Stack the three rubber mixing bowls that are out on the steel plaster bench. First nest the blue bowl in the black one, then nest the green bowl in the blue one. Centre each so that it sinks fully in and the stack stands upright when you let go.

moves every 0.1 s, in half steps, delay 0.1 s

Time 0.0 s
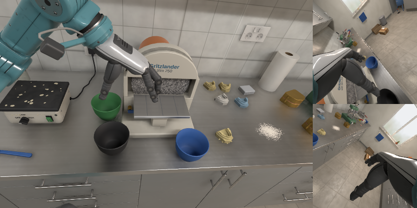C544 R522556242500600500600500510096t515488623i521606624m504606625e492527169 L493566330500600500400500490096t515512623i521394624m504394625e416562347

hold
L505508502499500498500t500494501i500506501m500506500
L515520505500500496500t500489501i500511501m500512500
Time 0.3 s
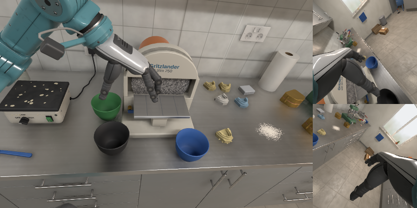C544 R522556242500600500600500510096t515488623i521606624m504606625e492527169 L493566330500600500400500490096t515512623i521395624m504394625e416562347

L528540511501500491500t500489501i500512501m500512500
L539560518501498487500t500488500i500512500m500512500
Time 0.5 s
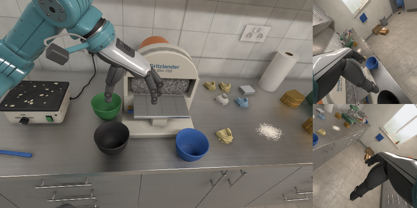C544 R522556242500600500600500510096t515488623i521606624m504606625e492527169 L495568331502600500401502490086t515504624i521403626m504402625e416565347

L548574520502498482500t500488500i500511500m500512500
L553578523503498480500t500488500i500511500m500512500
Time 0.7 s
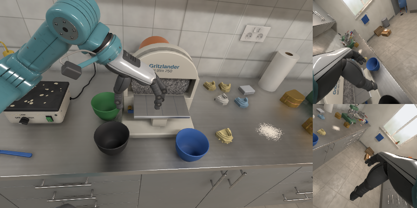C544 R522556242500600500600500510096t515488623i521606624m504606625e492527169 L500576333508600500401508489072t515497624i521410626m504409625e418573347

L553582523504498482500t500488500i500511500m500512500
L553582523504498482500t500489500i500511500m500512500
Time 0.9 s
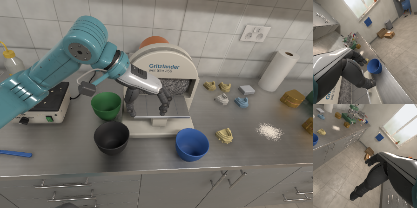C544 R522556242500600500600500510096t515488623i521606624m504606625e492527169 L506584335515599501402515489058t515490624i521417626m504417625e420583345

L555582522503500480500t500490500i500511500m500511500
L556584524503500480500t500492500i500506500m500505500
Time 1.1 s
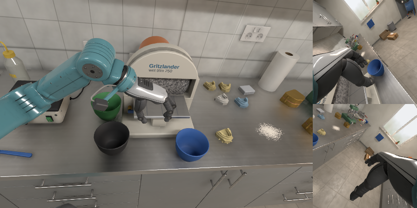C544 R522556242500600500600500510096t515488623i521606624m504606625e492527169 L512593338522598502403522489044t515483624i521424626m504424625e420592342

L555584522503498480500t500498500i500504500m500504500
L553582523503498480500t500497500
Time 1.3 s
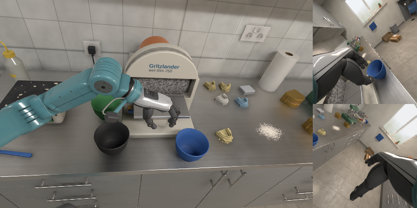C544 R522556242500600500600500510096t515488623i521606624m504606625e492527169 L518602340529596503405529489035t515479625i521428626m504428625e420599339

L553580523504498482500t500498499i500504499
L551576521502498482500t500493499i500506499m500503499
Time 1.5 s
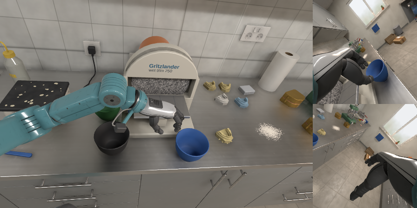C544 R522556242500600500600500510096t515488623i521606624m504606625e492527169 L524611343535593504407536488033t515478625i521430626m504430625e421606335

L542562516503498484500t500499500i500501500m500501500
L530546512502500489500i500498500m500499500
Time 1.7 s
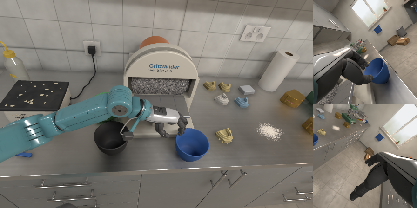C544 R522556242500600500600500510096t515488623i521606624m504606625e492527169 L530619345541591505410541488027t515475624i521433625m504431625e422611332

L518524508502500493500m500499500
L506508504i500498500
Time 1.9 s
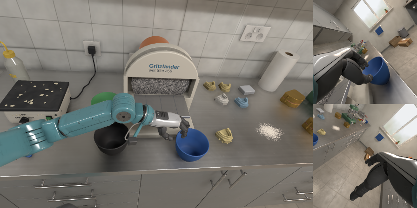C544 R522556242500600500600500510096t515488623i521606624m504606625e492527169 L533623346544590506411545489030t515476624i521431625m504430625e423613329

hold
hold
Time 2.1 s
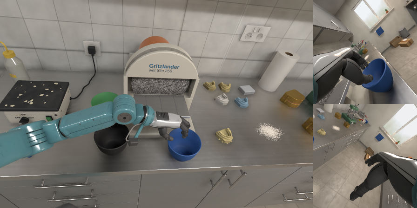C544 R522556242500600500600500510096t515488623i521606624m504606625e492527169 L533623346545589506412545488031t515476624i521430625m504430625e423614329

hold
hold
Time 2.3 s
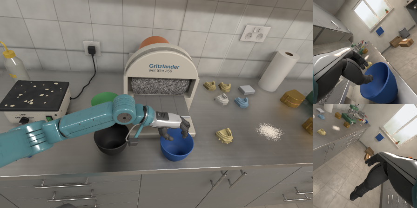C544 R522556242500600500600500510096t515488623i521606624m504606625e492527169 L533623346545589506412545488031t515476624i521430625m504430625e423614329

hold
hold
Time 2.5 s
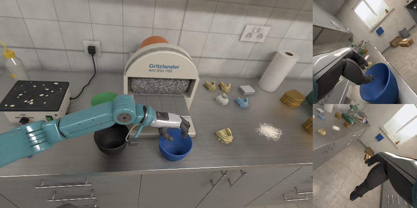C544 R522556242500600500600500510096t515488623i521606624m504606625e492527169 L533623346545589506412545488031t515476624i521430625m504430625e423614329

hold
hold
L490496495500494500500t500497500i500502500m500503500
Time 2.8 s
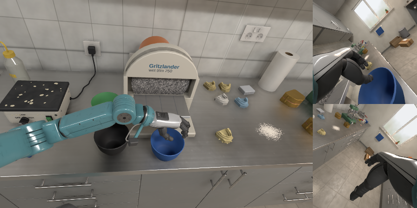C544 R522556242500600500600500510096t515488623i521606624m504606625e492527169 L533623346545589506412545488031t515476624i521430625m504430625e423614329

L475492490500488500500t500495500i500504500m500504500
L456490485498480501500i500504500m500504500
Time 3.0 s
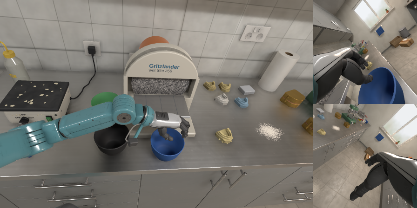C544 R522556242500600500600500510096t515488623i521606624m504606625e492527169 L532623346545589507412545487030t515476624i521431625m504431625e422614328

L443488479498474501500t500498500i500501500m499500500
L433494476500470500500t501492498i500505499m500502499
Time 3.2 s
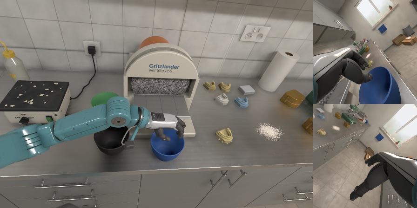C544 R522556242500600500600500510096t515488623i521606624m504606625e492527169 L528622344544589510413545481023t515472624i521433625m504434625e419617326

L431504477500468500500t500499500i500501500m500500501
L447526484500472500500t500494499i500504500m500502500
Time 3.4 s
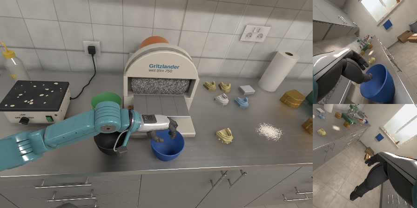C544 R522556242500600500600500510096t515488623i521606624m504606625e492527169 L521621342543589514416545471021t515470624i521434625m504434625e415621322

L469544490500480500500t499503501i500499501m500501501
L489550498
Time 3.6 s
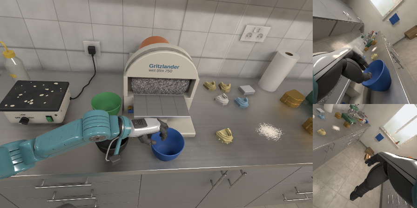C544 R522556242500600500600500510096t515488623i521606624m504606625e492527169 L514623340542589519420546462018t516468624i521436625m504435625e411625316

L501544502
L506540504
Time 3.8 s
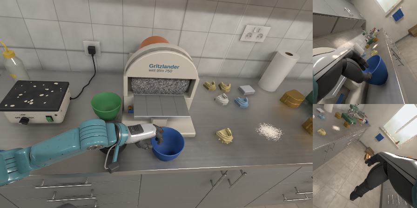C544 R522556242500600500600500510096t515488623i521606624m504606625e492527169 L513628340541589520421546459018t515469624i521436626m504435626e409628312

L507534502
L504520500
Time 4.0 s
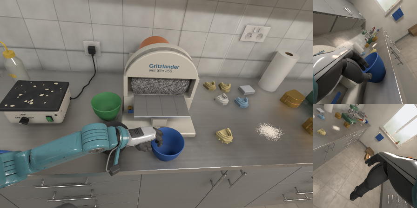C544 R522556242500600500600500510096t515488623i521606624m504606625e492527169 L513633340541589520421546459020t515470624i521435626m504435626e408629311

hold
hold
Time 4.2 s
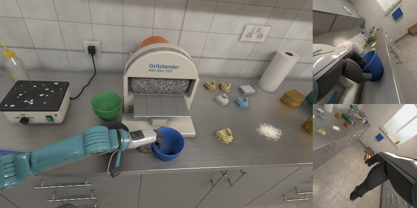C544 R522556242500600500600500510096t515488623i521606624m504606625e492527169 L514635340541589520421546459020t515471624i521435626m504435626e408629310

hold
Lt500495500i500506500m500506500
hold
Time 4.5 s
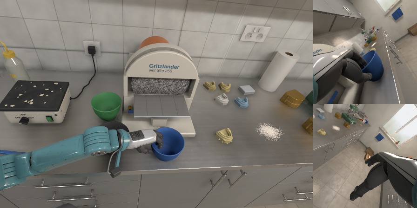C544 R522556242500600500600500510096t515488623i521606624m504606625e492527169 L514635340541589520421546459020t515471624i521436626m504436626e408629310

Lt500495500i500506500m500506500
Lt500495500i500506500m500506500
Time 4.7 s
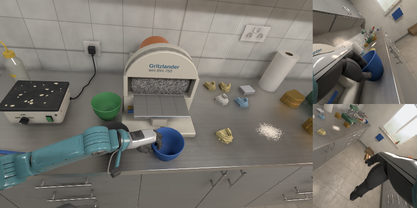C544 R522556242500600500600500510096t515488623i521606624m504606625e492527169 L514635340541589520421546459011t515467624i521440626m504441626e408629310

Lt500496500i500506500m500506500
Li500507500m500506500
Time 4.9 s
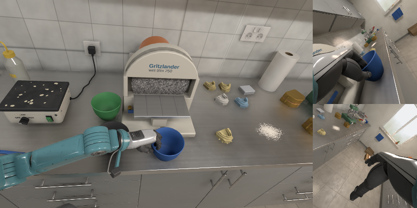C544 R522556242500600500600500510096t515488623i521606624m504606625e492527169 L514635340541589520421546459006t515465625i521443626m504444626e408629310

Lt500498499i500503499m500501499
Lt501490497i499506497m500502498
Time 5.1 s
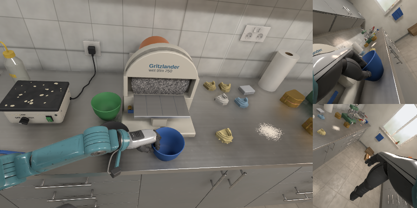C544 R522556242500600500600500510096t515488623i521606624m504606625e492527169 L514635340541589520421546459002t515464625i521446627m504447626e408629310

Lt502482493i499511494m500504497
Lt503478491i499510494m500505497
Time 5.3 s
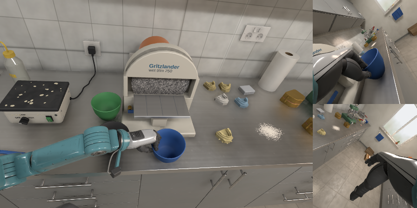C544 R522556242500600500600500510096t515488623i521606624m504606625e492527169 L514635340541589520421545459001t514464625i521450625m504446625e408629310

L500490500i500507495m501507497
L500474500t503480492i499513494m501509496
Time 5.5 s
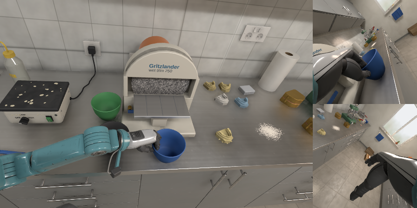C544 R522556242500600500600500510096t515488623i521606624m504606625e492527169 L514635340541589520421545459000t515461623i521448625m504447625e408629310

L492454495t502481493
L480436486502504499500
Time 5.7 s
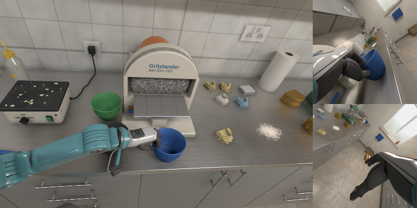C544 R522556242500600500600500510096t515488623i521606624m504606625e492527169 L514632340541589520421545459000t515460623i521447625m504447625e409629311

L460430479501508497500
L440430478500512496500
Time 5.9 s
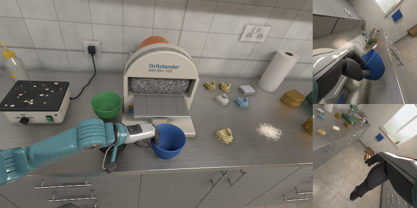C544 R522556242500600500600500510096t515488623i521606624m504606625e492527169 L511624339541589520420546461000t515461624i521447625m504447625e408628313

L429434486500514496500
L424436503503514497500
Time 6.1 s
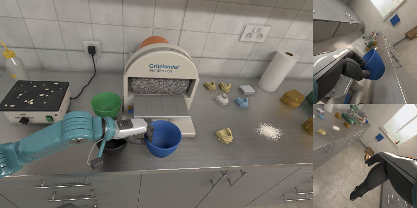C544 R522556242500600500600500510096t515488623i521606624m504606625e492527169 L504617336544588518419547465000t515461624i521447625m504447625e403625315

L421442517503512497500
L415450524500510496500
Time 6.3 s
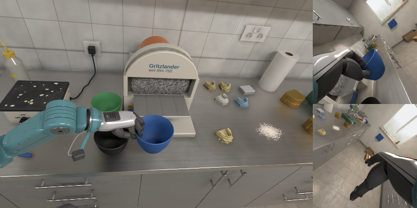C544 R522556242500600500600500510096t515488623i521606624m504606625e492527169 L496610337546587517418549469000t515461624i521447625m504447625e396622317

L409466526500508496500
L402484524500506496500
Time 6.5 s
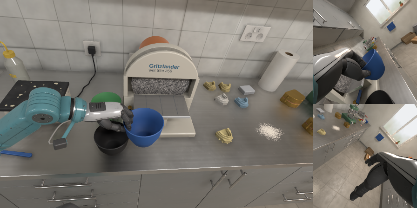C544 R522556242500600500600500510096t515488623i521606624m504606625e492527169 L487605339548587515418550472000t515461624i521447625m504447625e388619316

L403500520500504496500
L408512516501502497500
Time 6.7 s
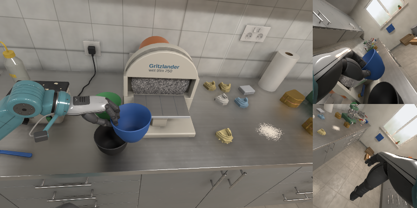C544 R522556242500600500600500510096t515488623i521606624m504606625e492527169 L476604342549586514418551474000t515461624i521447625m504447625e380618311

L422516514501502497500
L442516511
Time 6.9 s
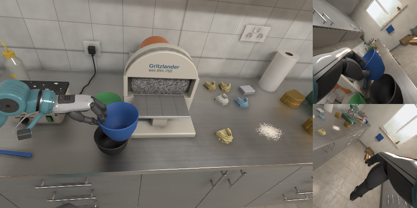C544 R522556242500600500600500510096t515488623i521606624m504606625e492527169 L467606343550585514418552475000t515461624i521447625m504447625e373617304

L466512506
hold
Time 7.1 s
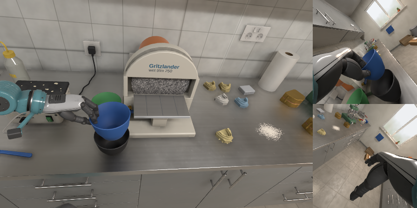C544 R522556242500600500600500510096t515488623i521606624m504606625e492527169 L462607344551585514419553476000t515461624i521447625m504447625e369617298

hold
L500500500
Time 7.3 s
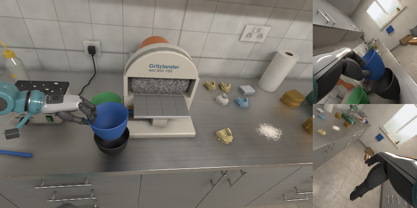C544 R522556242500600500600500510096t515488623i521606624m504606625e492527169 L461608344551585514418553476000t515461624i521447625m504447625e368617296

hold
L500506500503500501500
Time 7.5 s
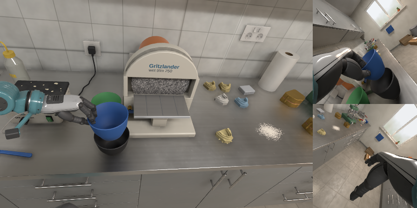C544 R522556242500600500600500510096t515488623i521606624m504606625e492527169 L461608344551585514418553476000t515461624i521447625m504447625e368617296

L501520504503500503500
L503538507505500507500
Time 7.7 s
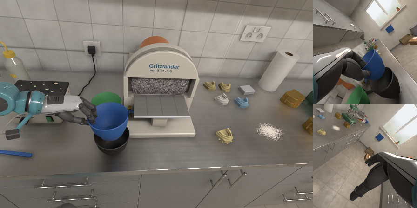C544 R522556242500600500600500510096t515488623i521606624m504606625e492527169 L461609344550585515418552476000t515461624i521447625m504447625e368617296

L502552512506500511500e507512489
L502558510506500511500
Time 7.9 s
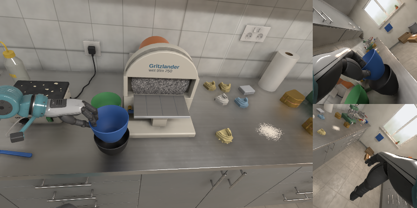C544 R522556242500600500600500510096t515488623i521606624m504606625e492527169 L461614345547587517416550477000t515461624i521447625m504447625e368617295

L502558506
L501548502
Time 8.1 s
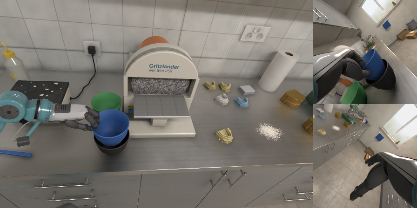C544 R522556242500600500600500510096t515488623i521606624m504606625e492527169 L461620346544588518415547478000t515461624i521447625m504447625e369619294

L500534500
L500520500
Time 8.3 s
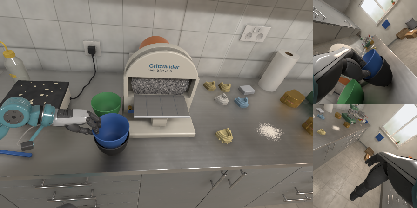C544 R522556242500600500600500510096t515488623i521606624m504606625e492527169 L461625347544588518415547478000t515461624i521447625m504447625e369620291

L500508500m501510495
hold
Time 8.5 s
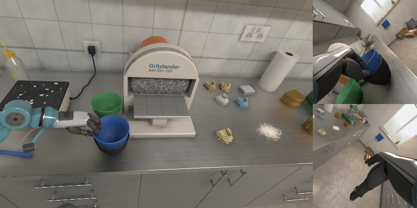C544 R522556242500600500600500510096t515488623i521606624m504606625e492527169 L461627347544588518415547478000t515461624i521447625m504447625e370621290

hold
Lt501483494i499512495m500508496
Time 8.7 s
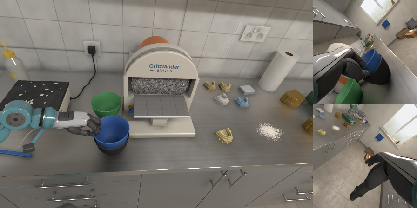C544 R522556242500600500600500510096t515488623i521606624m504606625e492527169 L461627347544588519415547478000t515461624i521447625m505447625e370621290

L500504500t500486495i499510496m499507496
L500508500t500488496i500509497
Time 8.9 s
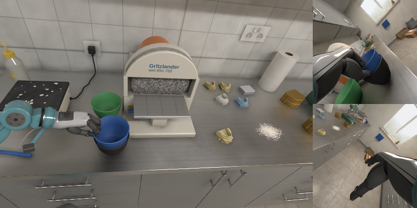C544 R522556242500600500600500510096t515488623i521606624m504606625e492527169 L461627347544588518415547478000t515461624i521447625m505447625e370621290

L500510500t500490497i500508497m500506497
L500500500t500492497i500507497
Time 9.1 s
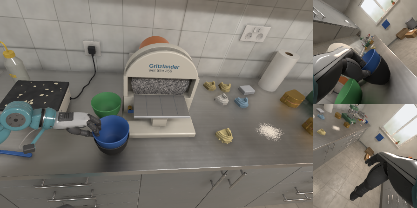C544 R522556242500600500600500510096t515488623i521606624m504606625e492527169 L461627346544588519415548478000t515461624i521447626m504447625e370621289

L501498502
hold
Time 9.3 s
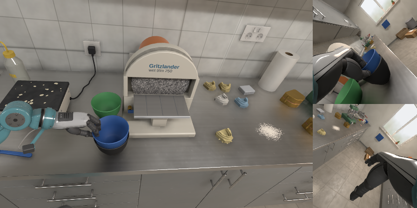C544 R522556242500600500600500510096t515488623i521606624m504606625e492527169 L461627346544588519415547478000t515462624i521447625m505447625e370621289

Li499506498
hold
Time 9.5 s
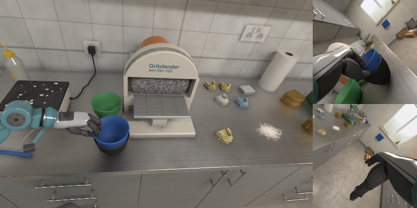C544 R522556242500600500600500510096t515488623i521606624m504606625e492527169 L461627347544588518415547478000t515462624i521447625m505447625e370621290

hold
L500498500t500491498
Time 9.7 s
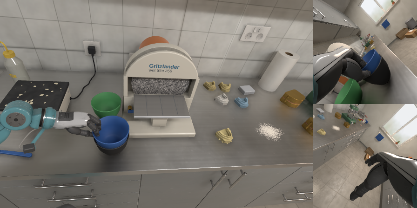C544 R522556242500600500600500510096t515488623i521606624m504606625e492527169 L461627347544588518415547478000t515462624i521447626m505447625e370621290

Lt500492498
Li500505498
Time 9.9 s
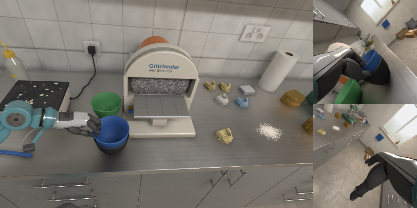C544 R522556242500600500600500510096t515488623i521606624m504606625e492527169 L461627347544588518415547478000t515462624i521447626m505448625e370621290

hold
Lm500505497
hold
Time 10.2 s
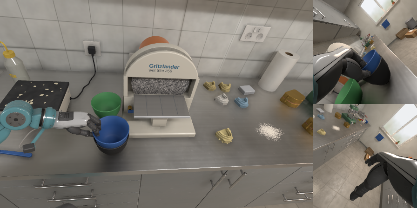C544 R522556242500600500600500510096t515488623i521606624m504606625e492527169 L461627347544588518415547478000t515462624i522447626m505448625e370621290

Lt500493498
L500502500
L500506500
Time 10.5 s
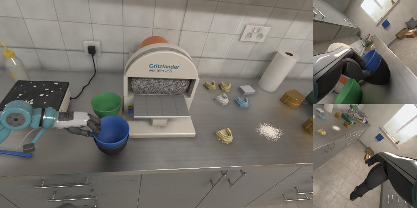C544 R522556242500600500600500510096t515488623i521606624m504606625e492527169 L461627347544588518415547478000t515462624i522447626m505448625e370621290

L500508500
L500500500
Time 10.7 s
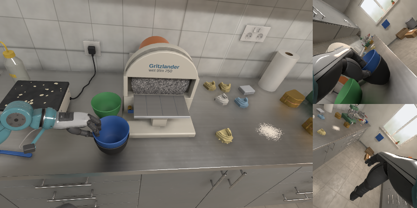C544 R522556242500600500600500510096t515488623i521606624m504606625e492527169 L461628347544588519415547478000t515462624i522447626m505447625e370621290

L500498500
hold
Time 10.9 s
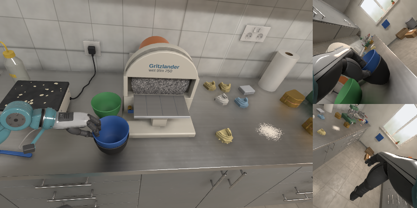C544 R522556242500600500600500510096t515488623i521606624m504606625e492527169 L461627347544588518415547478000t515462624i522447626m505447625e370621290

hold
hold
hold
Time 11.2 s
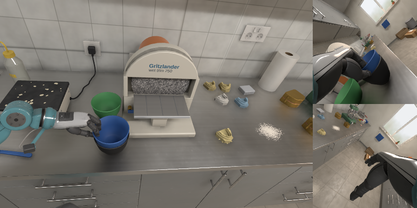C544 R522556242500600500600500510096t515488623i521606624m504606625e492527169 L461627347544588518415547478000t515462624i522447626m505447625e370621290

hold
L500498500
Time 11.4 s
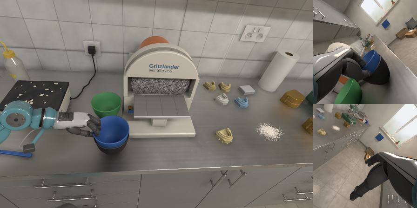C544 R522556242500600500600500510096t515488623i521606624m504606625e492527169 L461627347544588518415547478000t515462624i522447626m505447625e370621290

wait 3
L500500500t500496499i500502499m500503499
L500502500t500499500i500501500m500501500
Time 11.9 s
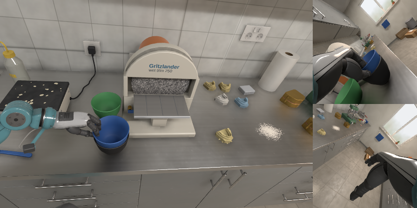C544 R522556242500600500600500510096t515488623i521606624m504606625e492527169 L461627347544588518415547478000t515462624i522447626m505447625e370621290

L500500500t500501500i500499500m500499500
L500496500t500502500i500499500m500498500
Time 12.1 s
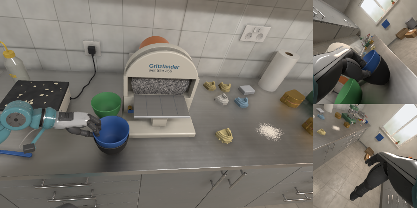C544 R522556242500600500600500510096t515488623i521606624m504606625e492527169 L461627347544588518415547478001t516462625i522446626m504447625e370621290

L497480499t500502500i500498500m500498500
L494464500500498500500t500503500i500497500m500497500
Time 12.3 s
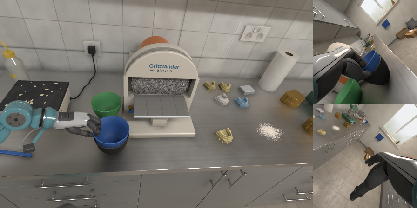C544 R522556242500600500600500510096t515488623i521606624m504606625e492527169 L461627347544588518415547478003t515464625i522445626m504446625e370621290

L487456516498490501500t500508500i500491500m500491500
L481460535498482501500t500513500i500486500m500486500
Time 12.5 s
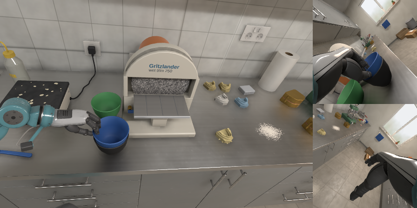C544 R522556242500600500600500510096t515488623i521606624m504606625e492527169 L461623347544588519415547478006t515465625i522444626m504445626e369620291

L480486555498472501500t500509500i499488500
L480510567496466500500
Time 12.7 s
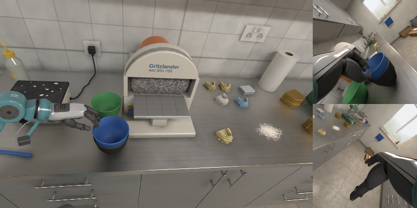C544 R522556242500600500600500510096t515488623i521606624m504606625e492527169 L458619350542588521416547472019t515471625i522437626m504437625e369619294

L479518574496464500500
L478514577497462499500m500499500
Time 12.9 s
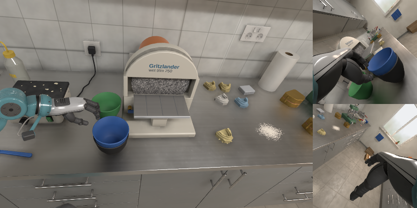C544 R522556242500600500600500510096t515488623i521606624m504606625e492527169 L456620357540589524420546461030t515476625i521430626m504431626e370620294

L479510576497464499500
L482508571496466500500
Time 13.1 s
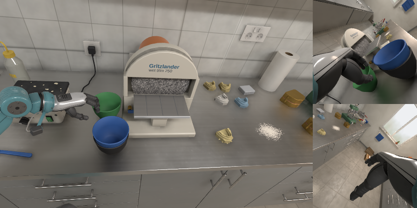C544 R522556242500600500600500510096t515488623i521606624m504606625e492527169 L454621366536589528427546450031t515476625i521430626m504431626e373621296

L484506555497474499500
L490504536499482498500
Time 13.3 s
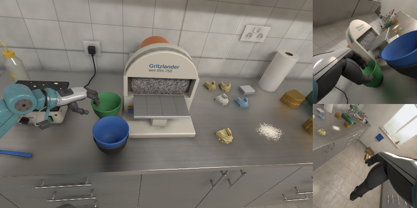C544 R522556242500600500600500510096t515488623i521606624m504606625e492527169 L452622374533589531434545440031t515476625i521430626m504430626e376623298

L496500518500490500500
hold
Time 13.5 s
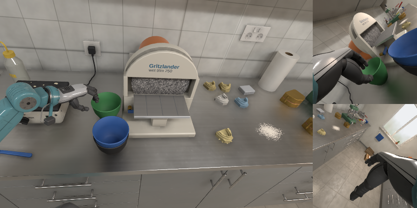C544 R522556242500600500600500510096t515488623i521606624m504606625e492527169 L450623378532589533439545435031t515476625i521430626m504430626e378624299

hold
hold
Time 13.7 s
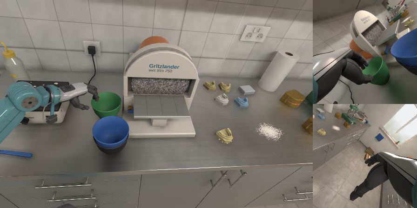C544 R522556242500600500600500510096t515488623i521606624m504606625e492527169 L450623379531589533440545434031t515476625i521430626m504430626e379624300

L501512502t500496500i500505500m500503500
L501526504t500494500i500507500m500506500
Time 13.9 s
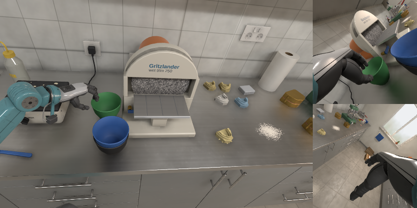C544 R522556242500600500600500510096t515488623i521606624m504606625e492527169 L450623379531589533440545434031t515476625i521430626m504430626e379624300

L502540506t500494500i500507500
L503546507t500497499i500503499m500501499
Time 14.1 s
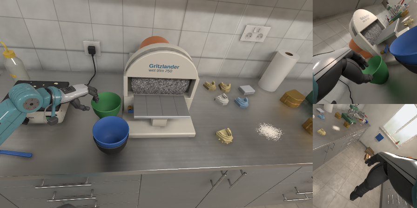C544 R522556242500600500600500510096t515488623i521606624m504606625e492527169 L450625379531589533440545434025t515473625i521434626m504433626e379624299

L503542507t500491498i500507498m500503499
L504532505t500498499i500502499m500501499e511510489
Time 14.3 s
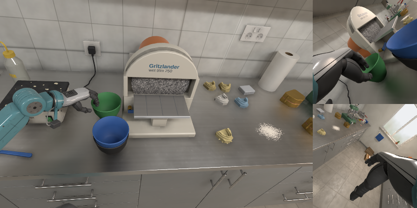C544 R522556242500600500600500510096t515488623i521606624m504606625e492527169 L451630380531589533439545434019t516470625i521437626m504436625e380625297

L503516503t500495499i500504499m500503500e508508493
Lt501493498i500504499m500503499e503504497
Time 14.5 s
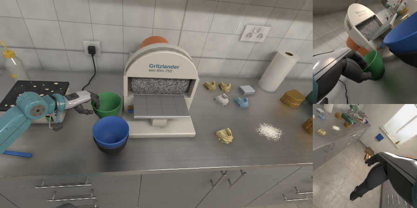C544 R522556242500600500600500510096t515488623i521606624m504606625e492527169 L451634381531589533439545434012t516466623i521440625m504437625e381626296

L500502500
Lt499505501i500496501m500499500
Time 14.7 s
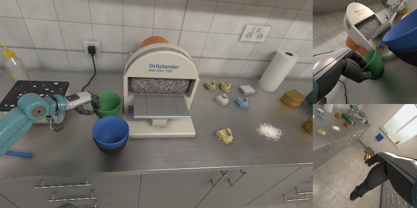C544 R522556242500600500600500510096t515488623i521606624m504606625e492527169 L451635381531589533439545434009t516464623i521441624m504438625e381627296

Lt499508502i500494501m500498501
Lt499508502i500494501
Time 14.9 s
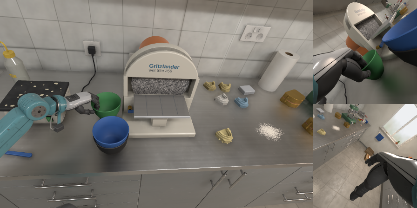C544 R522556242500600500600500510096t515488623i521606624m504606625e492527169 L451635381531589533439545434006t516462622i521442624m504439624e381627296

Lt500501501i500501501m500501501
Lt500496501i500503501m500504501
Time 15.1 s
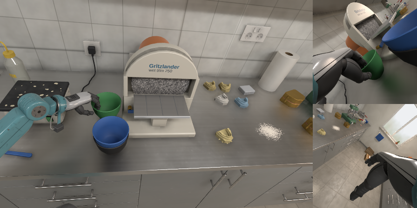C544 R522556242500600500600500510096t515488623i521606624m504606625e492527169 L451635381531589533439545434016t515468624i521437625m504437625e381627296

Lt500495500i500505500
Lt500495500i500507500m500505500
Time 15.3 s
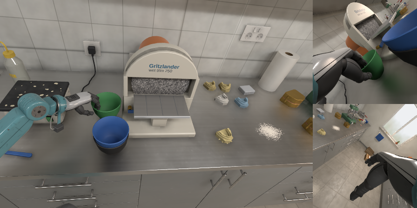C544 R522556242500600500600500510096t515488623i521606624m504606625e492527169 L451635381531589533439545434014t515468624i521439626m504439625e381627296

Lt500495500i500507500m500506500
Lt500495500i500506500m500506500
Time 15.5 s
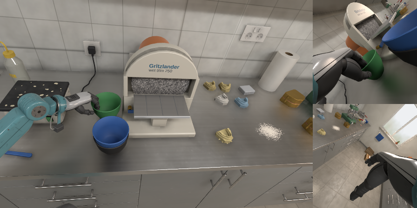C544 R522556242500600500600500510096t515488623i521606624m504606625e492527169 L451635381531589533439545434008t515464624i521442626m504441626e381627296

Lt500499500i500505499m500501499
L500500500t501492497i500506497m500502498
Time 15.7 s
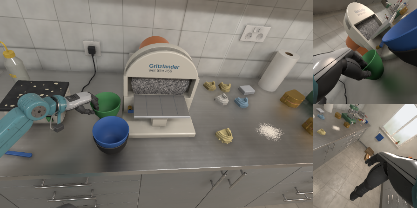C544 R522556242500600500600500510096t515488623i521606624m504606625e492527169 L451635381531589533439545434003t515463625i521445626m504444626e381627296

Lt501484493i499510495m500505496
Lt502478491i499513494m500507497
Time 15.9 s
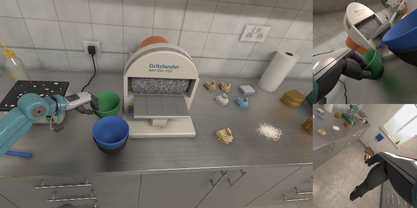C544 R522556242500600500600500510096t515488623i521606624m504606625e492527169 L451635381531589533439545434003t515463625i521446626m504444626e381627296

L500496500m500507497
L500480500502502499500t502481492
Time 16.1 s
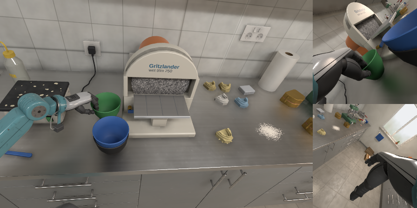C544 R522556242500600500600500510096t515488623i521606624m504606625e492527169 L451635381530589533439545434001t515461624i521446625m504444625e381627296

L497458497
L483434489502508499500m500508496
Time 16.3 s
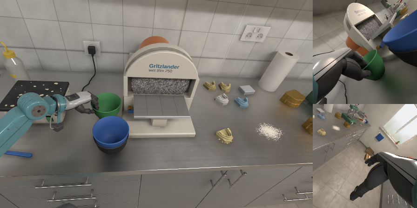C544 R522556242500600500600500510096t515488623i521606624m504606625e492527169 L451633381531589533439545435001t515461624i522446625m504444626e381626296

L468414478501516497500
L459406466501526497500
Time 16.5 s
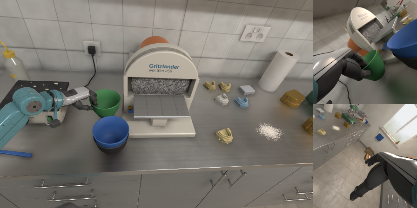C544 R522556242500600500600500510096t515488623i521606624m504606625e492527169 L450627380532589533438546437001t516461624i522446625m504444626e378624298

L463406458503532497500e449452511
L482406453503536497500
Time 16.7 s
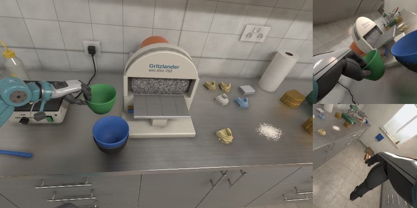C544 R522556242500600500600500510096t515488623i521606624m504606625e492527169 L446617376535589530433547442001t516461624i522446625m504444625e372618300

L506410447502538495500
L528430438502538495500
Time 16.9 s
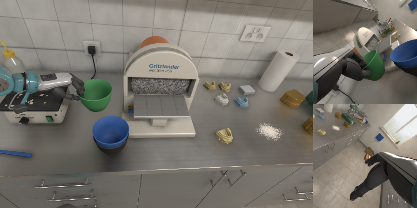C544 R522556242500600500600500510096t515488623i521606624m504606625e492527169 L443606371540588527426548452001t515461624i522446625m504444625e368614302

L543458433502538495500
L552488429502538495500
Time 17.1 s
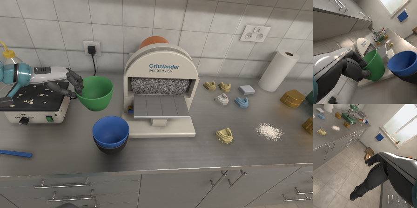C544 R522556242500600500600500510096t515488623i521606624m504606625e492527169 L446598365545587521421550463001t516461624i522446625m504444625e367611304

L555510430500536494500
L545518443500528496500
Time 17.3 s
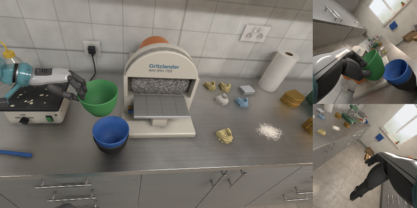C544 R522556242500600500600500510096t515488623i521606624m504606625e492527169 L452597357549586516418551475001t515461624i522446625m504444625e368611306

L530516461501518497500
L514510482499508498500
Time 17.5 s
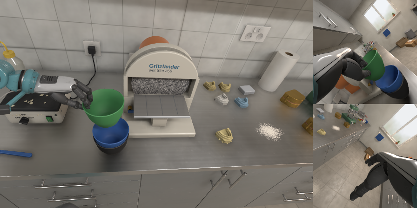C544 R522556242500600500600500510096t515488623i521606624m504606625e492527169 L457599350551585510416552485001t515461624i522446625m504444625e369613306

L504504494
L500500500
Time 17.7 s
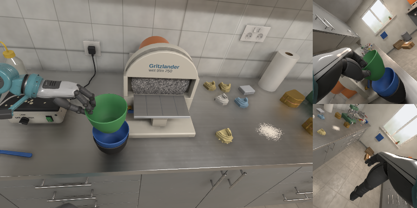C544 R522556242500600500600500510096t515488623i521606624m504606625e492527169 L459600347552585508416553488001t515461624i522446625m504444625e370614305

hold
L500500500
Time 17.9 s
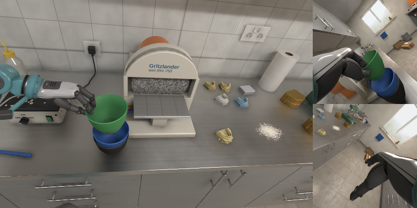C544 R522556242500600500600500510096t515488623i521606624m504606625e492527169 L459600347552585508416553487001t515461624i522446625m504444625e370614305

L501512502
L502528506499500503500
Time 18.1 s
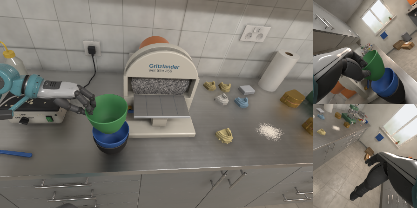C544 R522556242500600500600500510096t515488623i521606624m504606625e492527169 L459600347552585508416553487001t515461624i522446625m504444625e370614305

L503546507498500507500
L503556507497500510500
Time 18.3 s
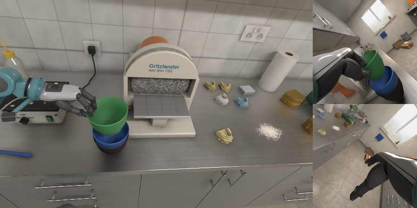C544 R522556242500600500600500510096t515488623i521606624m504606625e492527169 L459604348551586508415551487001t515461624i522446625m504444625e370615304

L502556506
L501552504
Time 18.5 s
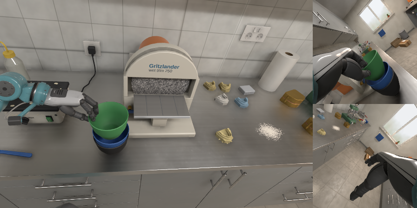C544 R522556242500600500600500510096t515488623i521606624m504606625e492527169 L460611349548588507413548487001t515461624i522446625m504444625e370615303

L501540502
L500526500
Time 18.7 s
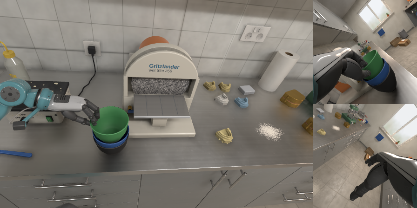C544 R522556242500600500600500510096t515488623i521606624m504606625e492527169 L460616349548588507413548487001t515461624i522446625m504444625e371617301

L502512499
L500504500
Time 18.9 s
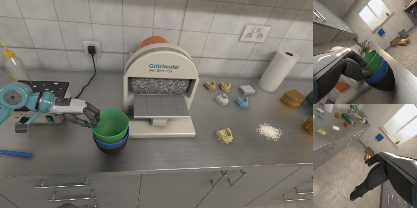C544 R522556242500600500600500510096t515488623i521606624m504606625e492527169 L460619349548588507413548487001t515461624i522446625m504444625e371618299

hold
hold
L500500500t501485494i498511495m501507496
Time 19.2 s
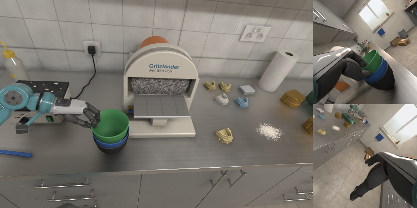C544 R522556242500600500600500510096t515488623i521606624m504606625e492527169 L460619349548588507413548487001t515461624i522446625m504444625e371618299

L500504500t501487495i498510496m501506497
L500508500t501489496i499508497
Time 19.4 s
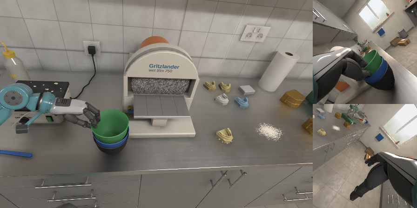C544 R522556242500600500600500510096t515488623i521606624m504606625e492527169 L460619349548588507413548487001t515461624i521446625m504444625e371618299

L500508500t501490497i500507498m500505498
L500508500t501491497m500504498
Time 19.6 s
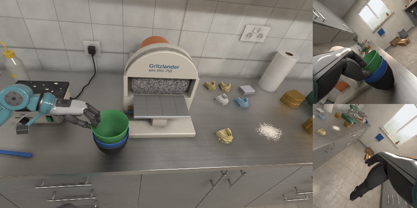C544 R522556242500600500600500510096t515488623i521606624m504606625e492527169 L460620349548588507413548487001t515462624i520446625m504444625e371619299

L500510500i500506497
Lt501492498i499506498
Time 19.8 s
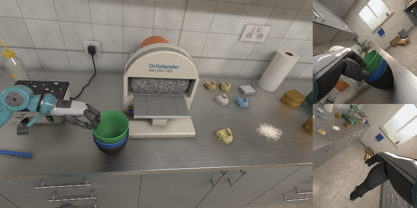C544 R522556242500600500600500510096t515488623i521606624m504606625e492527169 L460621349548588507413548487002t515462624i521446626m504444625e371619298

hold
hold
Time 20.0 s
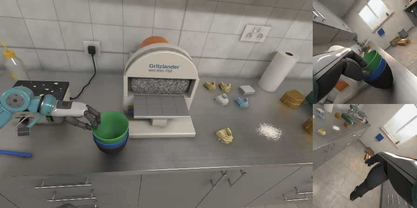C544 R522556242500600500600500510096t515488623i521606624m504606625e492527169 L460621349548588507413548487002t515462624i521446625m504444625e371619298

Li500506498
hold
L500500500
Lt500493498
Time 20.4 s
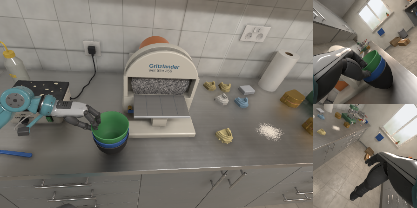C544 R522556242500600500600500510096t515488623i521606624m504606625e492527169 L460621349548588507413548487002t515462624i521446626m504444625e371619298

Lt500496499i500503499m500502499
L500502500t500499500i499500500m500500501
Lt500501500i500499500m500499500
Lt500502500i500498500m500498500
L498490501t500503500i500498500m500498499
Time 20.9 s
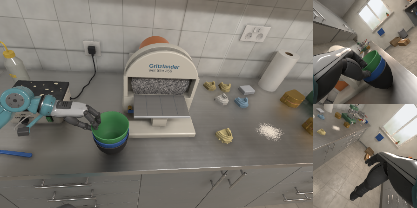C544 R522556242500600500600500510096t515488623i521606624m504606625e492527169 L460621349548588507413548487004t515463624i520445626m504443626e371619298

L496470500t500503500i500497500m500497500
L484450497t500509500i500490500m500492500
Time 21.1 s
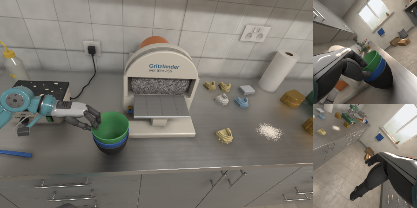C544 R522556242500600500600500510096t515488623i521606624m504606625e492527169 L460621349548588507413548486007t515465624i521444626m504442626e371619298

L466432494t500513500i500485500m500487500
L443428491t500516500i500484500m500487500
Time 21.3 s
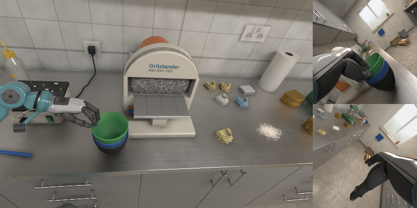C544 R522556242500600500600500510096t515488623i521606624m504606625e492527169 L458616349548588507413548487013t515467625i521441626m504439626e370617300

L427436487t500511500i500488500m500490500
L427450489m500494500
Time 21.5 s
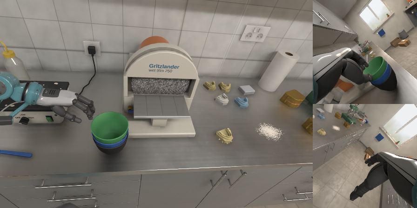C544 R522556242500600500600500510096t515488623i521606624m504606625e492527169 L453608348548588507413548487032t515477625i521430626m504429626e367614300

L443462491
L466478496
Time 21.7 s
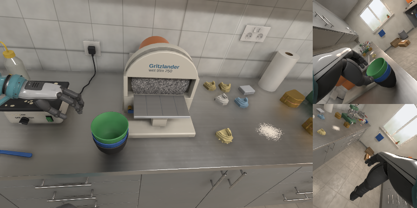C544 R522556242500600500600500510096t515488623i521606624m504606625e492527169 L444602347548588507413548487042t515482625i521424626m504425626e364612297

L487492499
hold
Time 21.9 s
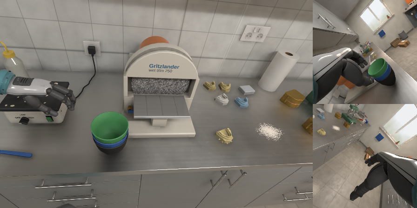C544 R522556242500600500600500510096t515488623i521606624m504606625e492527169 L440599346548588507414548487044t515483625i521423626m504424626e362611296

hold
hold
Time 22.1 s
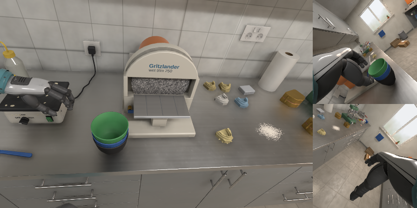C544 R522556242500600500600500510096t515488623i521606624m504606625e492527169 L440599346548588507414548487044t515483625i521423626m504424626e362610296

hold
hold
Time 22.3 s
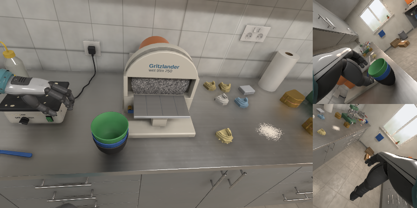C544 R522556242500600500600500510096t515488623i521606624m504606625e492527169 L440599346548588507413548487044t515483625i521423626m504424626e362610296

hold
hold
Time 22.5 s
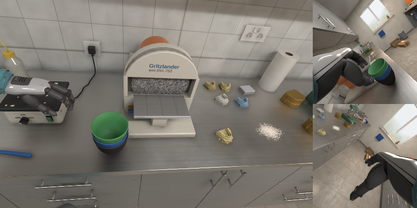C544 R522556242500600500600500510096t515488623i521606624m504606625e492527169 L440599346548588507413548487044t515483625i521423626m504424626e362610296

hold
hold
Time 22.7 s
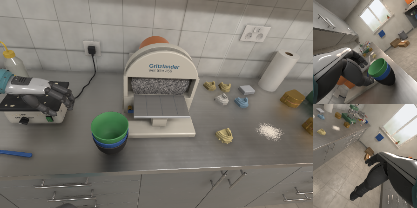C544 R522556242500600500600500510096t515488623i521606624m504606625e492527169 L440599346548588507413548487044t515483625i521423626m504424626e362610296

done
